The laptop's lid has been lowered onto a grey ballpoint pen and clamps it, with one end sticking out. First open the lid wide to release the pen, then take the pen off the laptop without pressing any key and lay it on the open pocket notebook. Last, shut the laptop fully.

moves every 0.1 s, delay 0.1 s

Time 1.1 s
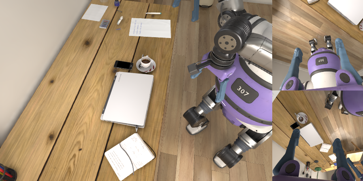C555 R550611427500600500554500416100e585572497 L558628346500600500446500584100e623585299

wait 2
R498501502500502500500
R496503506500505500500
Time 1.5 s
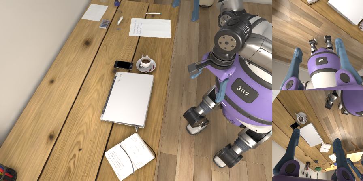C555 R550611427500600500553500416100e585572497 L558628346500600500446500584100e623585299

R493505510499508501500
R491507513499512501500
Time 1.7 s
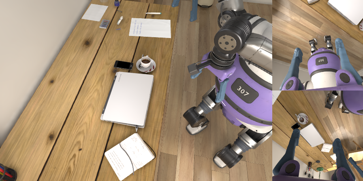C555 R549612429500600500549500413100e585572498 L558628346500600500446500584100e623585299

R489509516499515500500
R487512519499517500500e498515514
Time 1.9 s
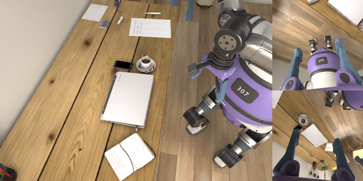C555 R546613432499600499540499408100e586574500 L558627346500600500446500584100e623585299

R485515522499520500500e497519516
R484519525499522500500e498520516
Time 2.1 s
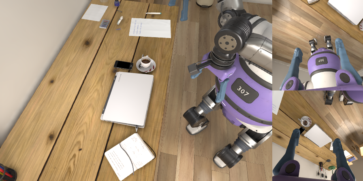C555 R543616436499600498527498404100e585577503 L558627345500600500446500584100e623585299

R484523525500524500500e499521516
R485527525500526499500e497525516
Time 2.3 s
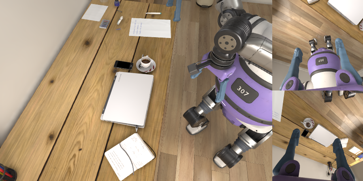C555 R540621442499600497510497401100e585582507 L558627346500600500446500584100e623585299

R485531524500527498500e495528516
R486535522500528498500e493530515
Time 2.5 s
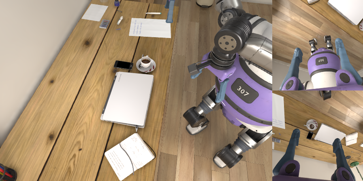C555 R537627448500600497489497401100e584588511 L558628345500600500446500584100e623585299

R488539519501528497500e492532513
R489543514502528497500e489533510
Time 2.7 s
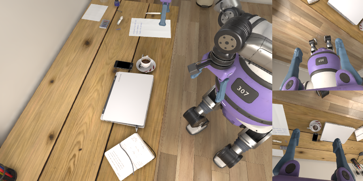C555 R534635452501600496468497405100e583595514 L558627346500600500446500584100e623585299

R490546509503527497500e487534508
R492547504503527498500e484538505
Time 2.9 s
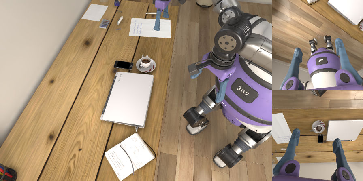C555 R531645455503600497449499414100e581602517 L558627346500600500446500584100e623585299

R494547498504526498500e482538502
R495547491505524499500e479537498
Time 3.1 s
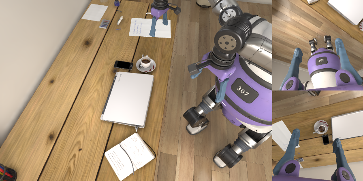C555 R530656455504600499432502426100e578610518 L558627346500600500446500584100e623585299

R497546486506523500500e477535494
R498544481506521501500e476530490
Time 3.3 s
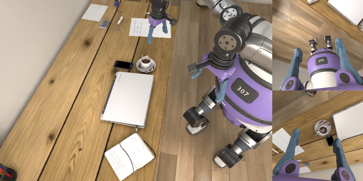C555 R528666453505600502420505440100e573619518 L558627346500600500446500584100e623585299

R499541477506520503500e475528485
R501537473506519505500e474527483
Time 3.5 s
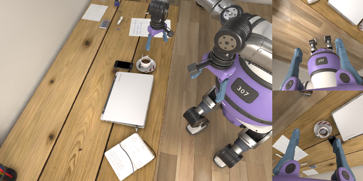C555 R528676449505600506412507453100e567625515 L558628346500600500446500584100e623585299

R502533470506517508500e473522479 Le500498500
R502529469505515510500e473516476
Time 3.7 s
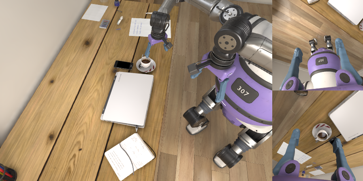C555 R528684442502600510406505466100e561632511 L558627346500600500446500584100e623585299

R501525467505515512500e471512472
R501521469504513513500e473508470
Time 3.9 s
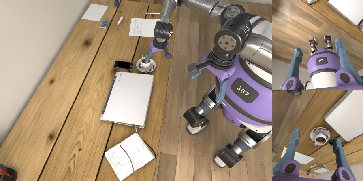C555 R528690435495599514403498477100e556635506 L559628346500600500446500584100e623585299

R501516471503511514500e476504473
R502513473501510515500e478501470
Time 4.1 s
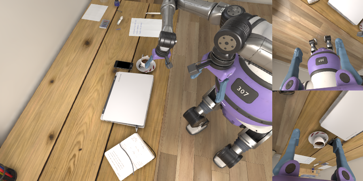C555 R528694429486597518402489486100e549637500 L558628346500600500446500584100e623585300

R501510475500509515500e480496472
R500507477498508516500e483495472
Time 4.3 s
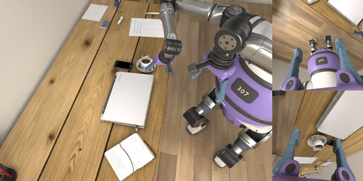C555 R529697423477595520403478493100e544638493 L558627346500600500446500584100e623585300

R499504479497507516500e485493473
R499502481497506515500e486491474
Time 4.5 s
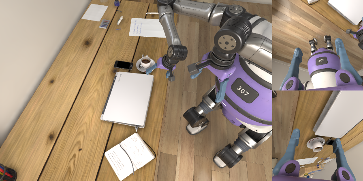C555 R529698418466592521406466499100e540636487 L558627346500600500446500584100e623585299

R498500483496505515500e488488476 Le500503500
R498499486495504514500e490486477
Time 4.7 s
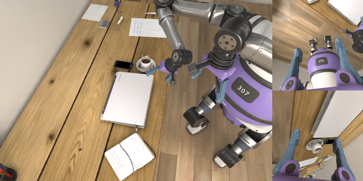C555 R528698414457588520411455504100e537635481 L558627346500600500446500584100e623584299

R497498489496503512500e493488481
R497497490496502511500e494490482
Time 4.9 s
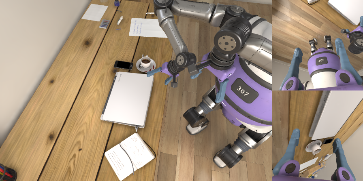C555 R528698411448583519416446509100e535632476 L558628345500600500446500584100e623585299

R498498492496502509500e495490486
R498497494496501508500e497491488
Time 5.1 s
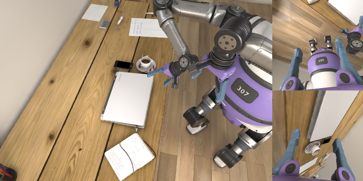C555 R527697409442580517421440511100e533629472 L558628346500600500446500584100e623585299

R498497495497501506500e497491491
R498498497498501505500e498493491
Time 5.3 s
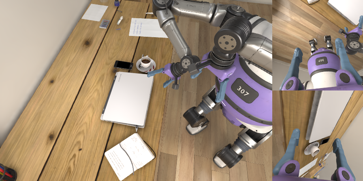C555 R526697408437577515425436514100e532627469 L558627346500600500446500584100e623585299

R498499497498500503500
R500500499499500501500
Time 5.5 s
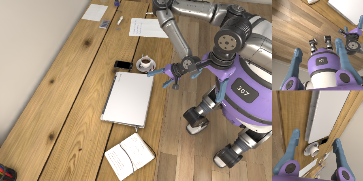C555 R526696407435575515427433515100e532625467 L558628346500600500446500584100e623585299

R500499500
hold
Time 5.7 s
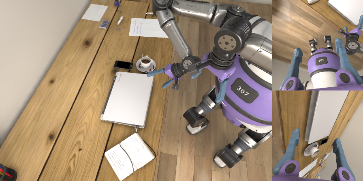C555 R526696407435574514427433516100e532625467 L558627346500600500446500584100e623585299

hold
R497513501500500500460
R494525502500500500460
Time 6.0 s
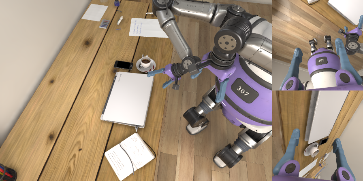C555 R526696407435574514427433516100e532625467 L558627346500600500446500584100e623585299

R493528502500500500460
R493524501500500501467e498510495
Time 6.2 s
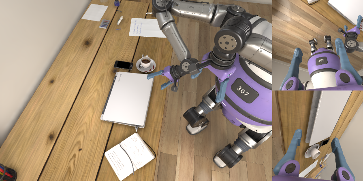C555 R525701407435574515427433516078e532628466 L558627346500600500446500584100e623585299

R495517501e499505496
R498510500
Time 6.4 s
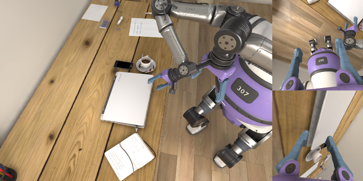C555 R523707407434574515428433516046e531631465 L558627346500600500446500584100e623585299

R499505500
hold
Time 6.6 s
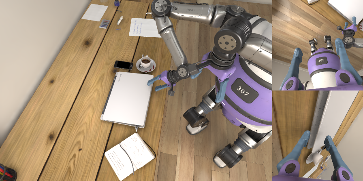C555 R522709407434574515428432516045e531631465 L558628346500600500446500584100e623585299

hold
hold
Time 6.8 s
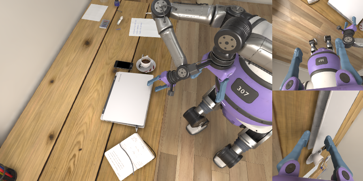C555 R522710407434574515428433516045e531632464 L558627346500600500446500584100e623585299

R488502503
R478503505
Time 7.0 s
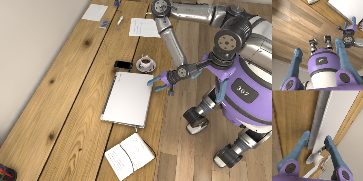C555 R522710407434574515428433516045e531632465 L558627346500600500446500584100e623585299

R479502505
R485499503
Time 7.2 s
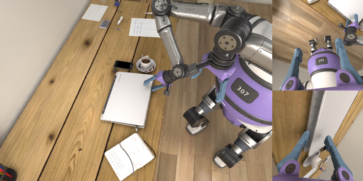C555 R516711409434574515428433516045e532631467 L558627346500600500446500584100e623585299

R491490501
R494480501
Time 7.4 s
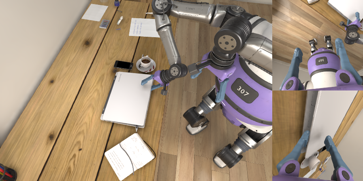C555 R514710409435574515427433516046e532631469 L558628346500600500446500584100e623585299

R493472501
R490468502e505484513
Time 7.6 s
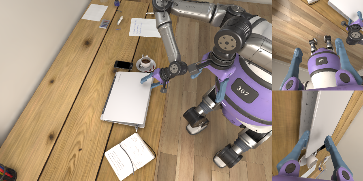C555 R513707409435574514427433516046e533629471 L558627346500600500446500584100e623585299

R487464502e506482514
R483461503e508484516
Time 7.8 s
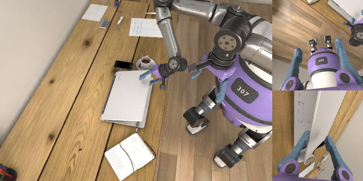C555 R511698410435574515427433516046e534626473 L558628346500600500446500584100e623585299

R478461504e508484516
R475461505500500500500
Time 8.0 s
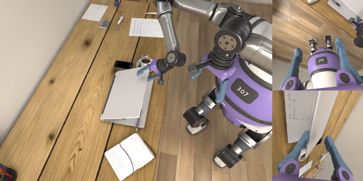C555 R507690411435574514427433516046e535622477 L559628346500600500446500584100e623586300

R472463505
R470466506
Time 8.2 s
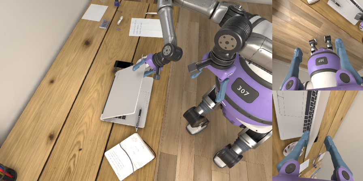C555 R502682412435575514427433516046e537619480 L559627346500600500446500584100e623585299

R466468507
R464470507
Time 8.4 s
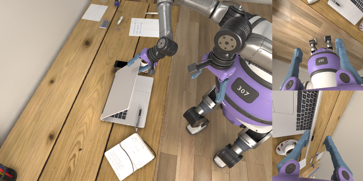C555 R495675413435575514427433516046e539617483 L558628346500600500446500584100e623585299

R462475508
R461478508
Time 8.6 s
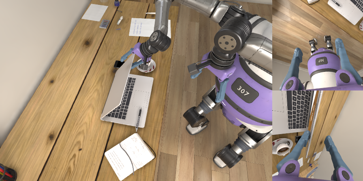C555 R487669415435575514427433516046e540616484 L558628346500600500446500584100e623585299

R458483509
R455486510e499494495
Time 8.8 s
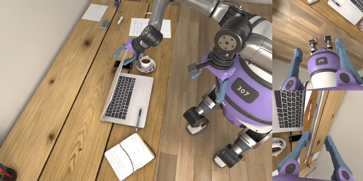C555 R478664417435575515427433516046e540615485 L558627346500600500446500584100e623585299

R453492510
R451496510
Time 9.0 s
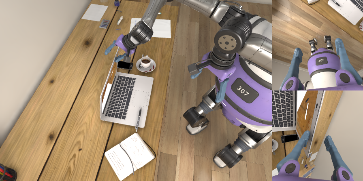C555 R468662419435575514427433516046e540614483 L558628346500600500446500584100e623585299

R451503510
R453506511
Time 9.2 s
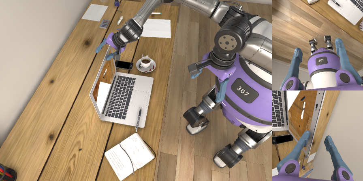C555 R457661422435575515427434516046e538614480 L559627346500600500446500584100e623585299

R464508508
R476507505
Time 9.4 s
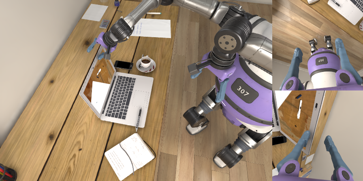C555 R447663424435575515427434516046e536615477 L558627346500600500446500584100e623585299

R489504502
R497501501
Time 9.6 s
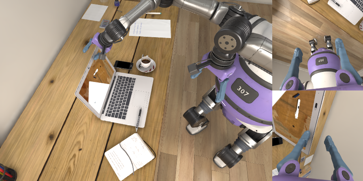C555 R443664425435575515427434516046e535616474 L558627346500600500446500584100e623585299

hold
hold
R511500497498500499500
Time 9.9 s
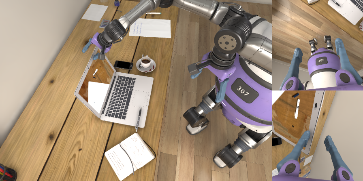C555 R443664425435574514427433516045e535616474 L558627346500600500446500584100e623585299

R524500493496499497500
R537502486493497494500
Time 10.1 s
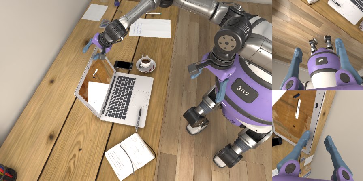C555 R445664424435575514427434516045e536616475 L558628346500600500446500584100e623585299

R545507479491497492497e507499516
R544513472490497490500e505499510
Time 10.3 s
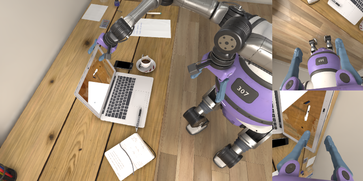C555 R453665421438578508424438518045e537616479 L558627346500600500446500584100e623585299

R540519467489497489494
R535524463489496489500
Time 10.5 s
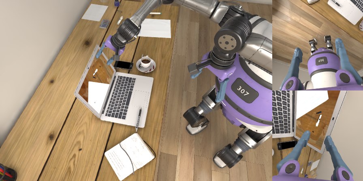C555 R462667415443582501420444521045e538616481 L559627346500600500446500584100e623585299

R531527460489496490497
R529528460489496490500
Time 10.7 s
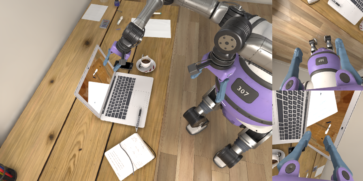C555 R470672407450586492415452523039e538618481 L558628346500600500446500584100e623585299

R529528460489496490500
R528527460489496490500e493507485
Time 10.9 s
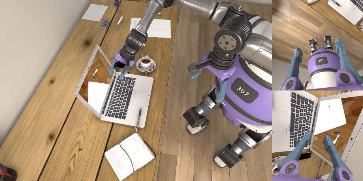C555 R476678399456589484411461524036e536620478 L558627346500600500446500584100e623585299

R528527460489496490495
R528527460489496490500
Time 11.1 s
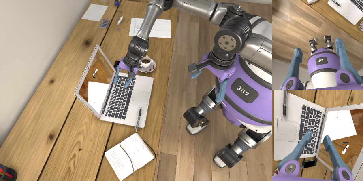C555 R483684390464590476408469524036e535621475 L558627346500600500446500584100e623585299

R528527460489496490497
R527527461489497491500
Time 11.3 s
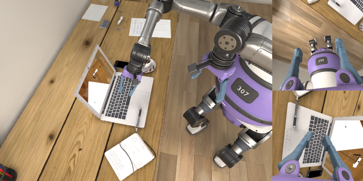C555 R489690381471590467405478524031e533624472 L558627346500600500446500584100e623585299

R527528462489497491497
R523533468490497492500e496519484
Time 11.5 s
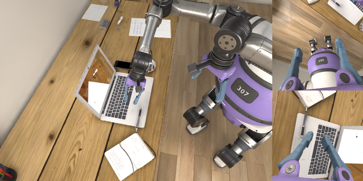C555 R495696372478589460404487523028e532628468 L558627346500600500446500584100e623585299

R517535475492497494500e497517485
R510528486495498496500e498516488
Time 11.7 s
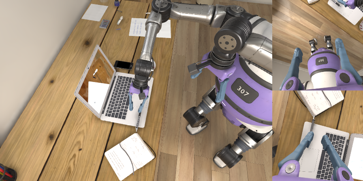C555 R500703364485587453402495521025e531632464 L558627346500600500446500584100e623585299

R505517494497499498500
R502507498
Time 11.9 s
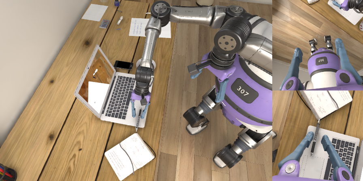C555 R503710361489585449402499520025e530635461 L558628345500600500446500584100e623585299

R501503499
hold
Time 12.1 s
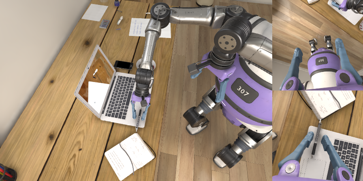C555 R503712360489585448402500520025e530637461 L558627346500600500446500584100e623585299

hold
hold
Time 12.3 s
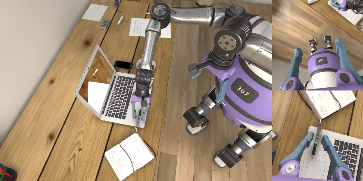C555 R503712360489585448402500520025e530637461 L558628346500600500446500584100e623585299

R499506499500501500500
R499512497
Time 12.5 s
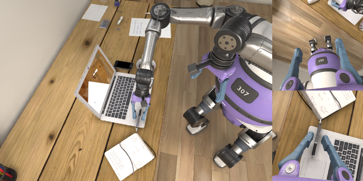C555 R503712360489585448402500520025e530637461 L558627346500600500446500584100e623585299

R500512497500501500500
R500509499500501500490
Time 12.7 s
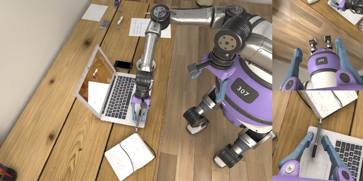C555 R503715359489585448402500521025e530638459 L558628346500600500446500584100e623585299

R500506500
R500506500501500500483
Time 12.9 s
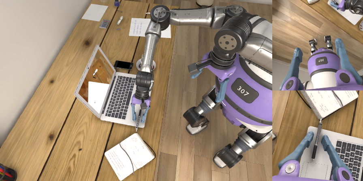C555 R503716359488584448402500521025e530639459 L559627346500600500446500584100e623585299

hold
hold
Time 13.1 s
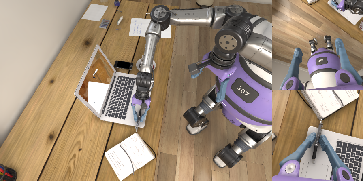C555 R503716359488585448402500521008e530639459 L559627346500600500446500584100e623585299

R499505501500500500497
hold
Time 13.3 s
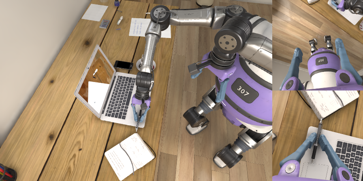C555 R503716359488585448402500521008e530639459 L559627346500600500446500584100e623585299

hold
R499504501
R499499501
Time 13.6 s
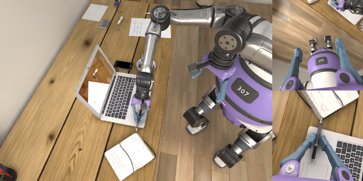C555 R503716359488584448402500521007e530639459 L559627346500600500446500584100e623585299

R499492501
R500480500
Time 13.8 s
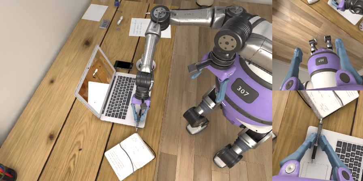C555 R503716359489585448402500521007e530639459 L558628346500600500446500584100e623585299

R501473500
R500482500
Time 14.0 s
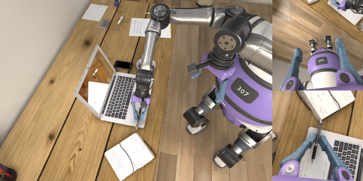C555 R503710359488585448402500521007e530637460 L558627346500600500446500584100e623585299

hold
hold
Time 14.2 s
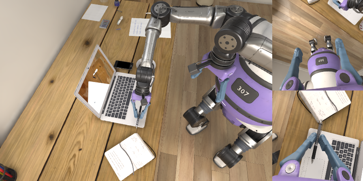C555 R503707359488585448402500521007e530635461 L559627346500600500446500584100e623585299

R500500500
R500499499
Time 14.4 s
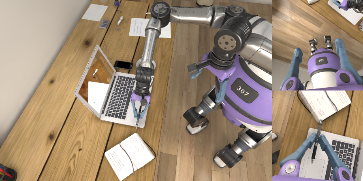C555 R503707359488585448402500521007e530635461 L558628346500600500446500584100e623585299

R500496491500498500500
R499493481500496500500
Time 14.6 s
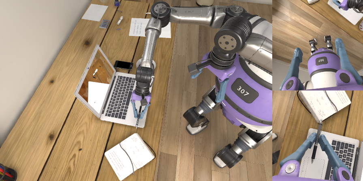C555 R503707359489585448402500521007e530635461 L558627346500600500446500584100e623585299

R498491468500493500500
R498491459500491500500
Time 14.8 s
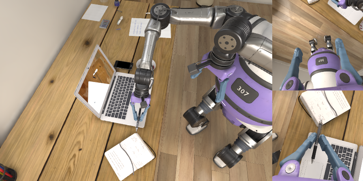C555 R502705353491585448401500517007e530635457 L558627346500600500446500584100e623585299

R498494455500490500500
R498498455500491500500
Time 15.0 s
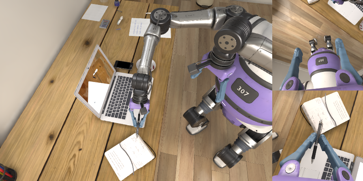C555 R502703344495585447400500509007e529636449 L558627346500600500446500584100e623585299

R498504456500492500500
R497511459500493501500
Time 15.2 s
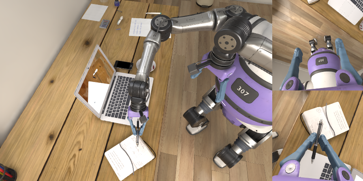C555 R501703334499585447400500502007e529638439 L558627346500600500446500584100e623585299

R497517466500495501500
R498521476
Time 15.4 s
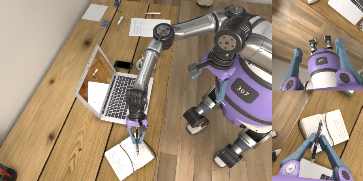C555 R501706325502585447400500497007e531642428 L558627346500600500446500584100e623585299

R499521487499499501500
R499519496
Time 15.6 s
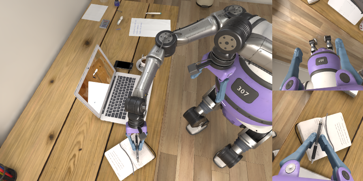C555 R501711320503585448400500496007e534645420 L558627346500600500446500584100e623585299

R499513500
R499508500
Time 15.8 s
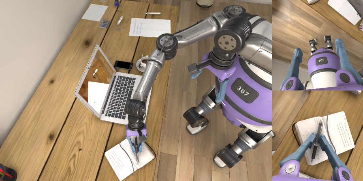C555 R500715320502585447400500495007e535648418 L558627346500600500446500584100e623585299

R499505501
R500503501500500500513
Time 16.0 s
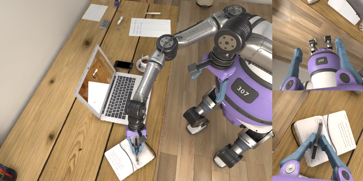C555 R500716320502585447400500495007e536649418 L559627346500600500446500584100e623585299

hold
hold
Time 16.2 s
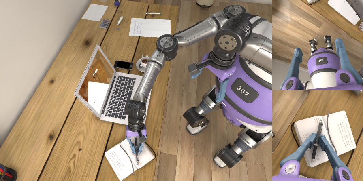C555 R500716320502584447400499495012e536649418 L559627346500600500446500584100e623585299

hold
R501503500501500500504
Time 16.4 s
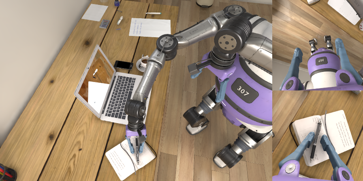C555 R500716320502584447400499495020e536649418 L559627346500600500446500584100e623585299

R501496500
R502490500
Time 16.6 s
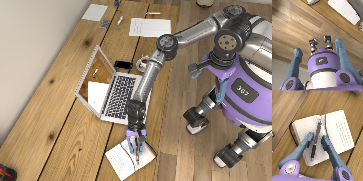C555 R500715320502585447400499495024e536649418 L559627346500600500446500584100e623585299

R500490500
hold
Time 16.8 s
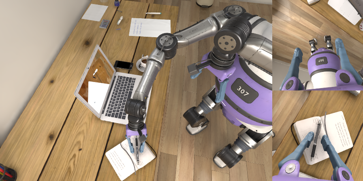C555 R500713320502585447400499495024e535648418 L558628346500600500446500584100e623585299

hold
hold
R495480507499507499500e492482512
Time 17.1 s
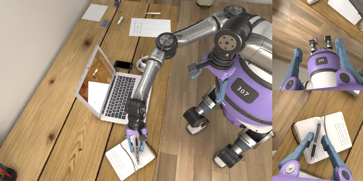C555 R500713320502585447400499495024e535647419 L558627346500600500446500584100e623585299

R488461516499515499500e487468526
R480460527499518500500
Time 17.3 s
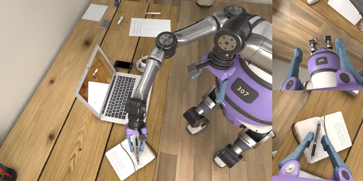C555 R500710321500585447400500499024e534644421 L558628345500600500446500584100e623585299

R476470534500518500497
R473475538499518499500
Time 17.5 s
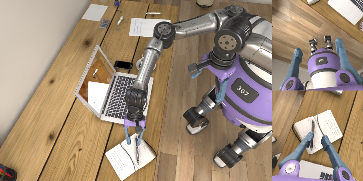C555 R496700327493584447401500513024e531637428 L559627346500600500446500584100e623585299

R472476539499518499496
R472477539500518500500
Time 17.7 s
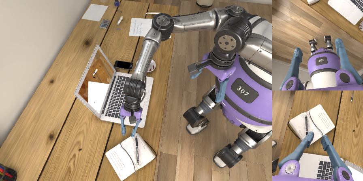C555 R490695335485584448404500527024e529632436 L558628345500600500446500584100e623585299

R473477539500518500500
R473477539499518499500
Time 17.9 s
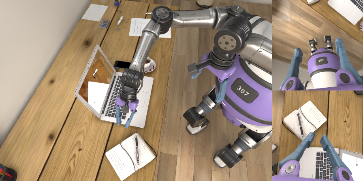C555 R483689344478584450408500540020e529628443 L558627346500600500446500584100e623585299

R472477539499519499500
R472476539500519500500
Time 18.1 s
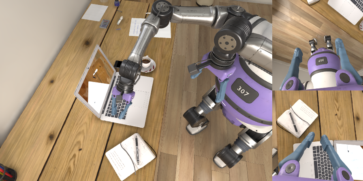C555 R478684353472583452415501552020e529625449 L558627346500600500446500584100e623585299

R473476539500518500496e504484520
R472476540500518500500
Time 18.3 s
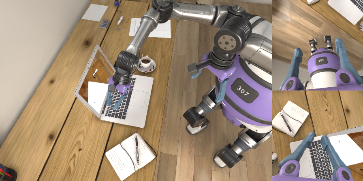C555 R471679361465583456423502564020e530622454 L558627346500600500446500584100e623585299

R472476540499519500495
R472478540500519500500
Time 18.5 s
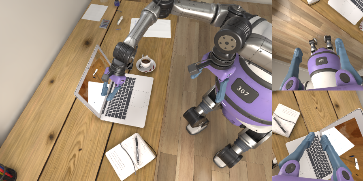C555 R465674370460583461433502574018e531619459 L558627346500600500446500584100e623585299

R471479540500518499500
R470480539499518500500
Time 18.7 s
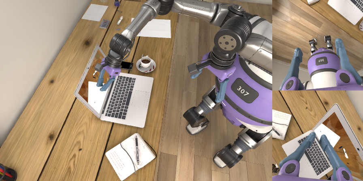C555 R459669379455583467445503583015e532617462 L558627346500600500446500584100e623585299

R468483540499518500500
R465487540500517500500
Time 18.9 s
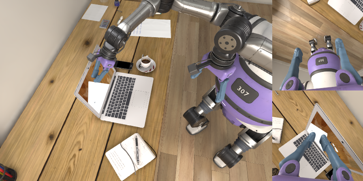C555 R453664388451583473457504590015e532616464 L558627346500600500446500584100e623585299

R463493537500516500500e499497491
R462505532500513500500
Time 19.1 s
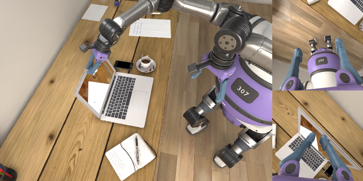C555 R445661397448583479469504595015e532616464 L558627346500600500446500584100e623585299

R464515525500510500500
R477525515
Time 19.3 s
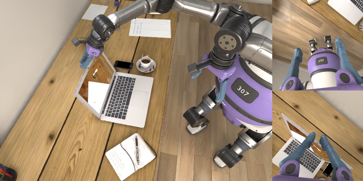C555 R437661404447583484479505598015e531616460 L559627346500600500446500584100e623585299

R494528504500502501500
R516516496
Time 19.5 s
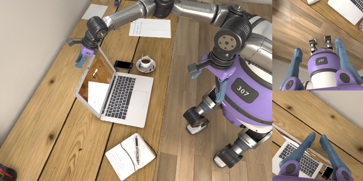C555 R431667408446583487483505598015e530619456 L558628346500600500446500584100e623585299

R534502492
R545494490
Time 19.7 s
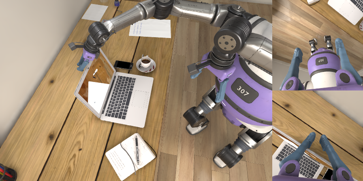C555 R434671408446583487484505599015e531620459 L558628346500600500446500584100e623585299

R552498489501499497500
R554502488502499494500
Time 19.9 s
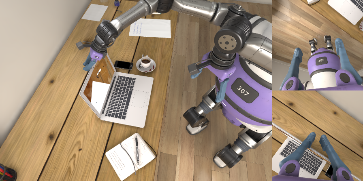C555 R443668406445582487484506599015e533617467 L559627346500600500446500584100e623585299

R553503488503500493500e507491514
R553504488503500493500e505492509
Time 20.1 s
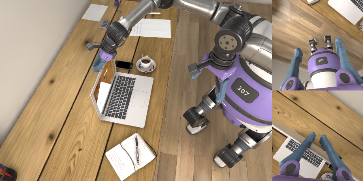C555 R455668403448584487484505599015e535616472 L559628346500600500446500584100e623585299

R554506488502499492500e504494507
R553512489502499491500
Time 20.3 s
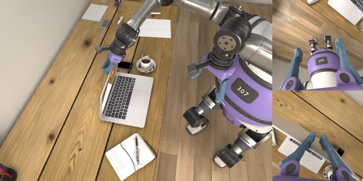C555 R466668401452587489485504599015e536614474 L558628346500600500446500584100e623585299

R551517489502500491500
R548523490502500491500
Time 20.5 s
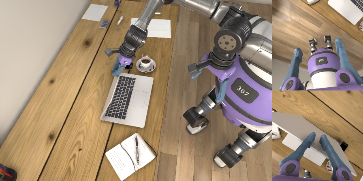C555 R478671398457590490484504599015e537613476 L558627346500600500446500584100e623585299

R545528491503500492500
R542534491502500492500
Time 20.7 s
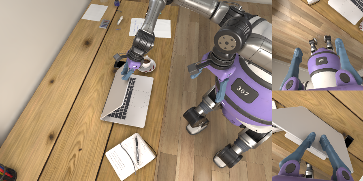C555 R488676396463592491485503599015e536614475 L558627346500600500446500584100e623585299

R538538492502499491500
R532542494502499491500e494509487
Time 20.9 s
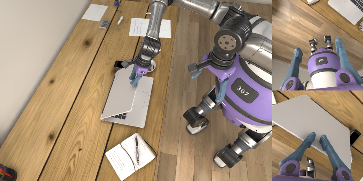C555 R498683394468594493485503599015e535615474 L558627346500600500446500584100e623585299

R526543494502500492500
R520541496501500495500
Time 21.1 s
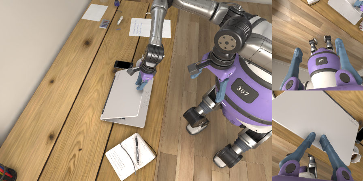C555 R505692392474596494485502599015e534617471 L558627346500600500446500584100e623585299

R514538497500500497500
R509533498
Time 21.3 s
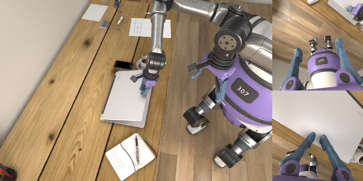C555 R509701391478597495485501599015e533621469 L558628346500600500446500584100e623585299

R505527499
R503518500
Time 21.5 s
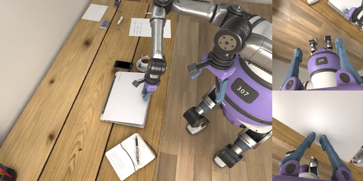C555 R512709391479598495485502599015e532624467 L558628346500600500446500584100e623585299

R501510500
R500506500
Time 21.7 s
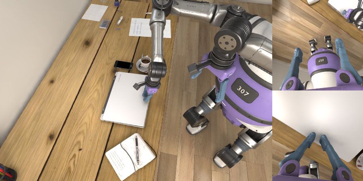C555 R512713391480598495485502599015e531626466 L558628346500600500446500584100e623585299

R500505500
R500504500
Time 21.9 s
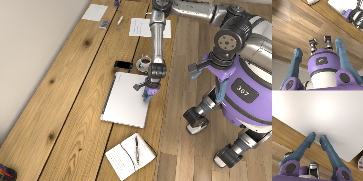C555 R513715391479598495485502599015e531627466 L558627346500600500446500584100e623585299

R500503500
R500505500
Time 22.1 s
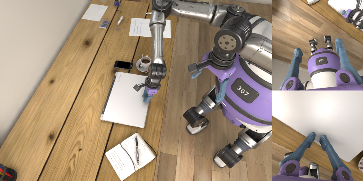C555 R513715391479598495485502599015e531627465 L559627346500600500446500584100e623585299

R500506500e499499496
hold
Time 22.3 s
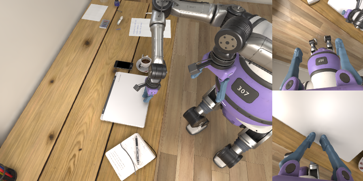C555 R513715391479598495485502599015e531627465 L559627346500600500446500584100e623585299

hold
R500506500
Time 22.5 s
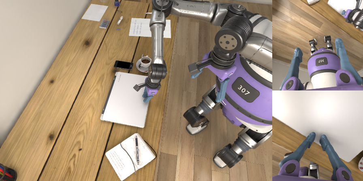C555 R513715391479598495485501599015e531626465 L559627346500600500446500584100e623584299

hold
R500505500500500500511
R500498500
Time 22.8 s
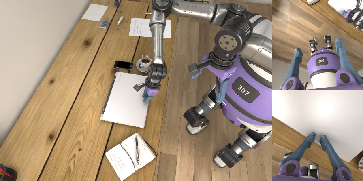C555 R513715391479598495485501599015e531626465 L559627346500600500446500584100e623584299

R501488500499500499536
R503472499
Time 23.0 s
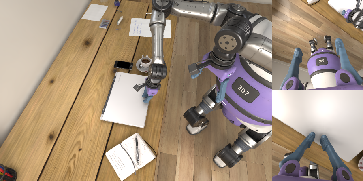C555 R513715391479598496485501599025e531626465 L559628346500600500446500584100e623584299

R507460498500500500526
R514458497
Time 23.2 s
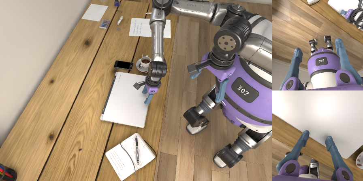C555 R513709391480598495485502599051e532624467 L558628346500600500446500584100e623584299

R518461496500500500515e503482503
R516471497e503483502
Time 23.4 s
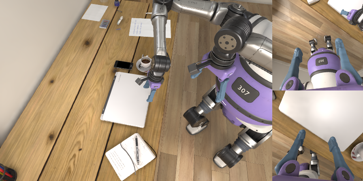C555 R516700390480598495485502599071e533620468 L558627346500600500446500584100e623584299

R511481498e502490500
R506491499
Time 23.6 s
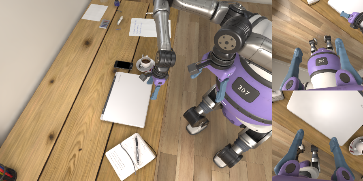C555 R520693389479598495485502599080e533616469 L558627346500600500446500584100e623584299

hold
hold
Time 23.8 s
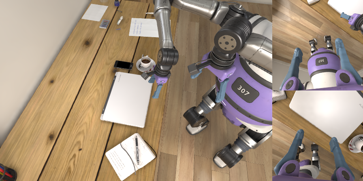C555 R521691389479598495485502599080e533615469 L558627346500600500446500584100e623585299

hold
hold
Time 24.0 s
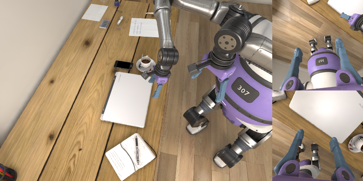C555 R521690389480598495485502599080e533615469 L558627346500600500446500584100e623584299

hold
hold
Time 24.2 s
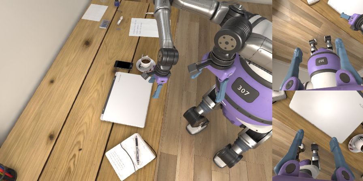C555 R521691389480598495485502599080e533615469 L558627346500600500446500584100e623584299

hold
hold
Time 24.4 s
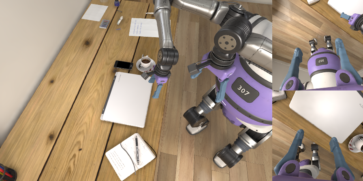C555 R521691389480598495485502599080e533615469 L558627346500600500446500584100e623584299

hold
hold
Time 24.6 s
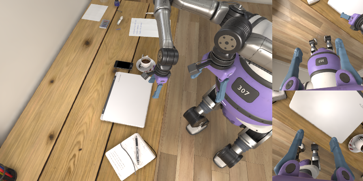C555 R521691389480598495485502599080e533615469 L558627346500600500446500584100e623584299

done
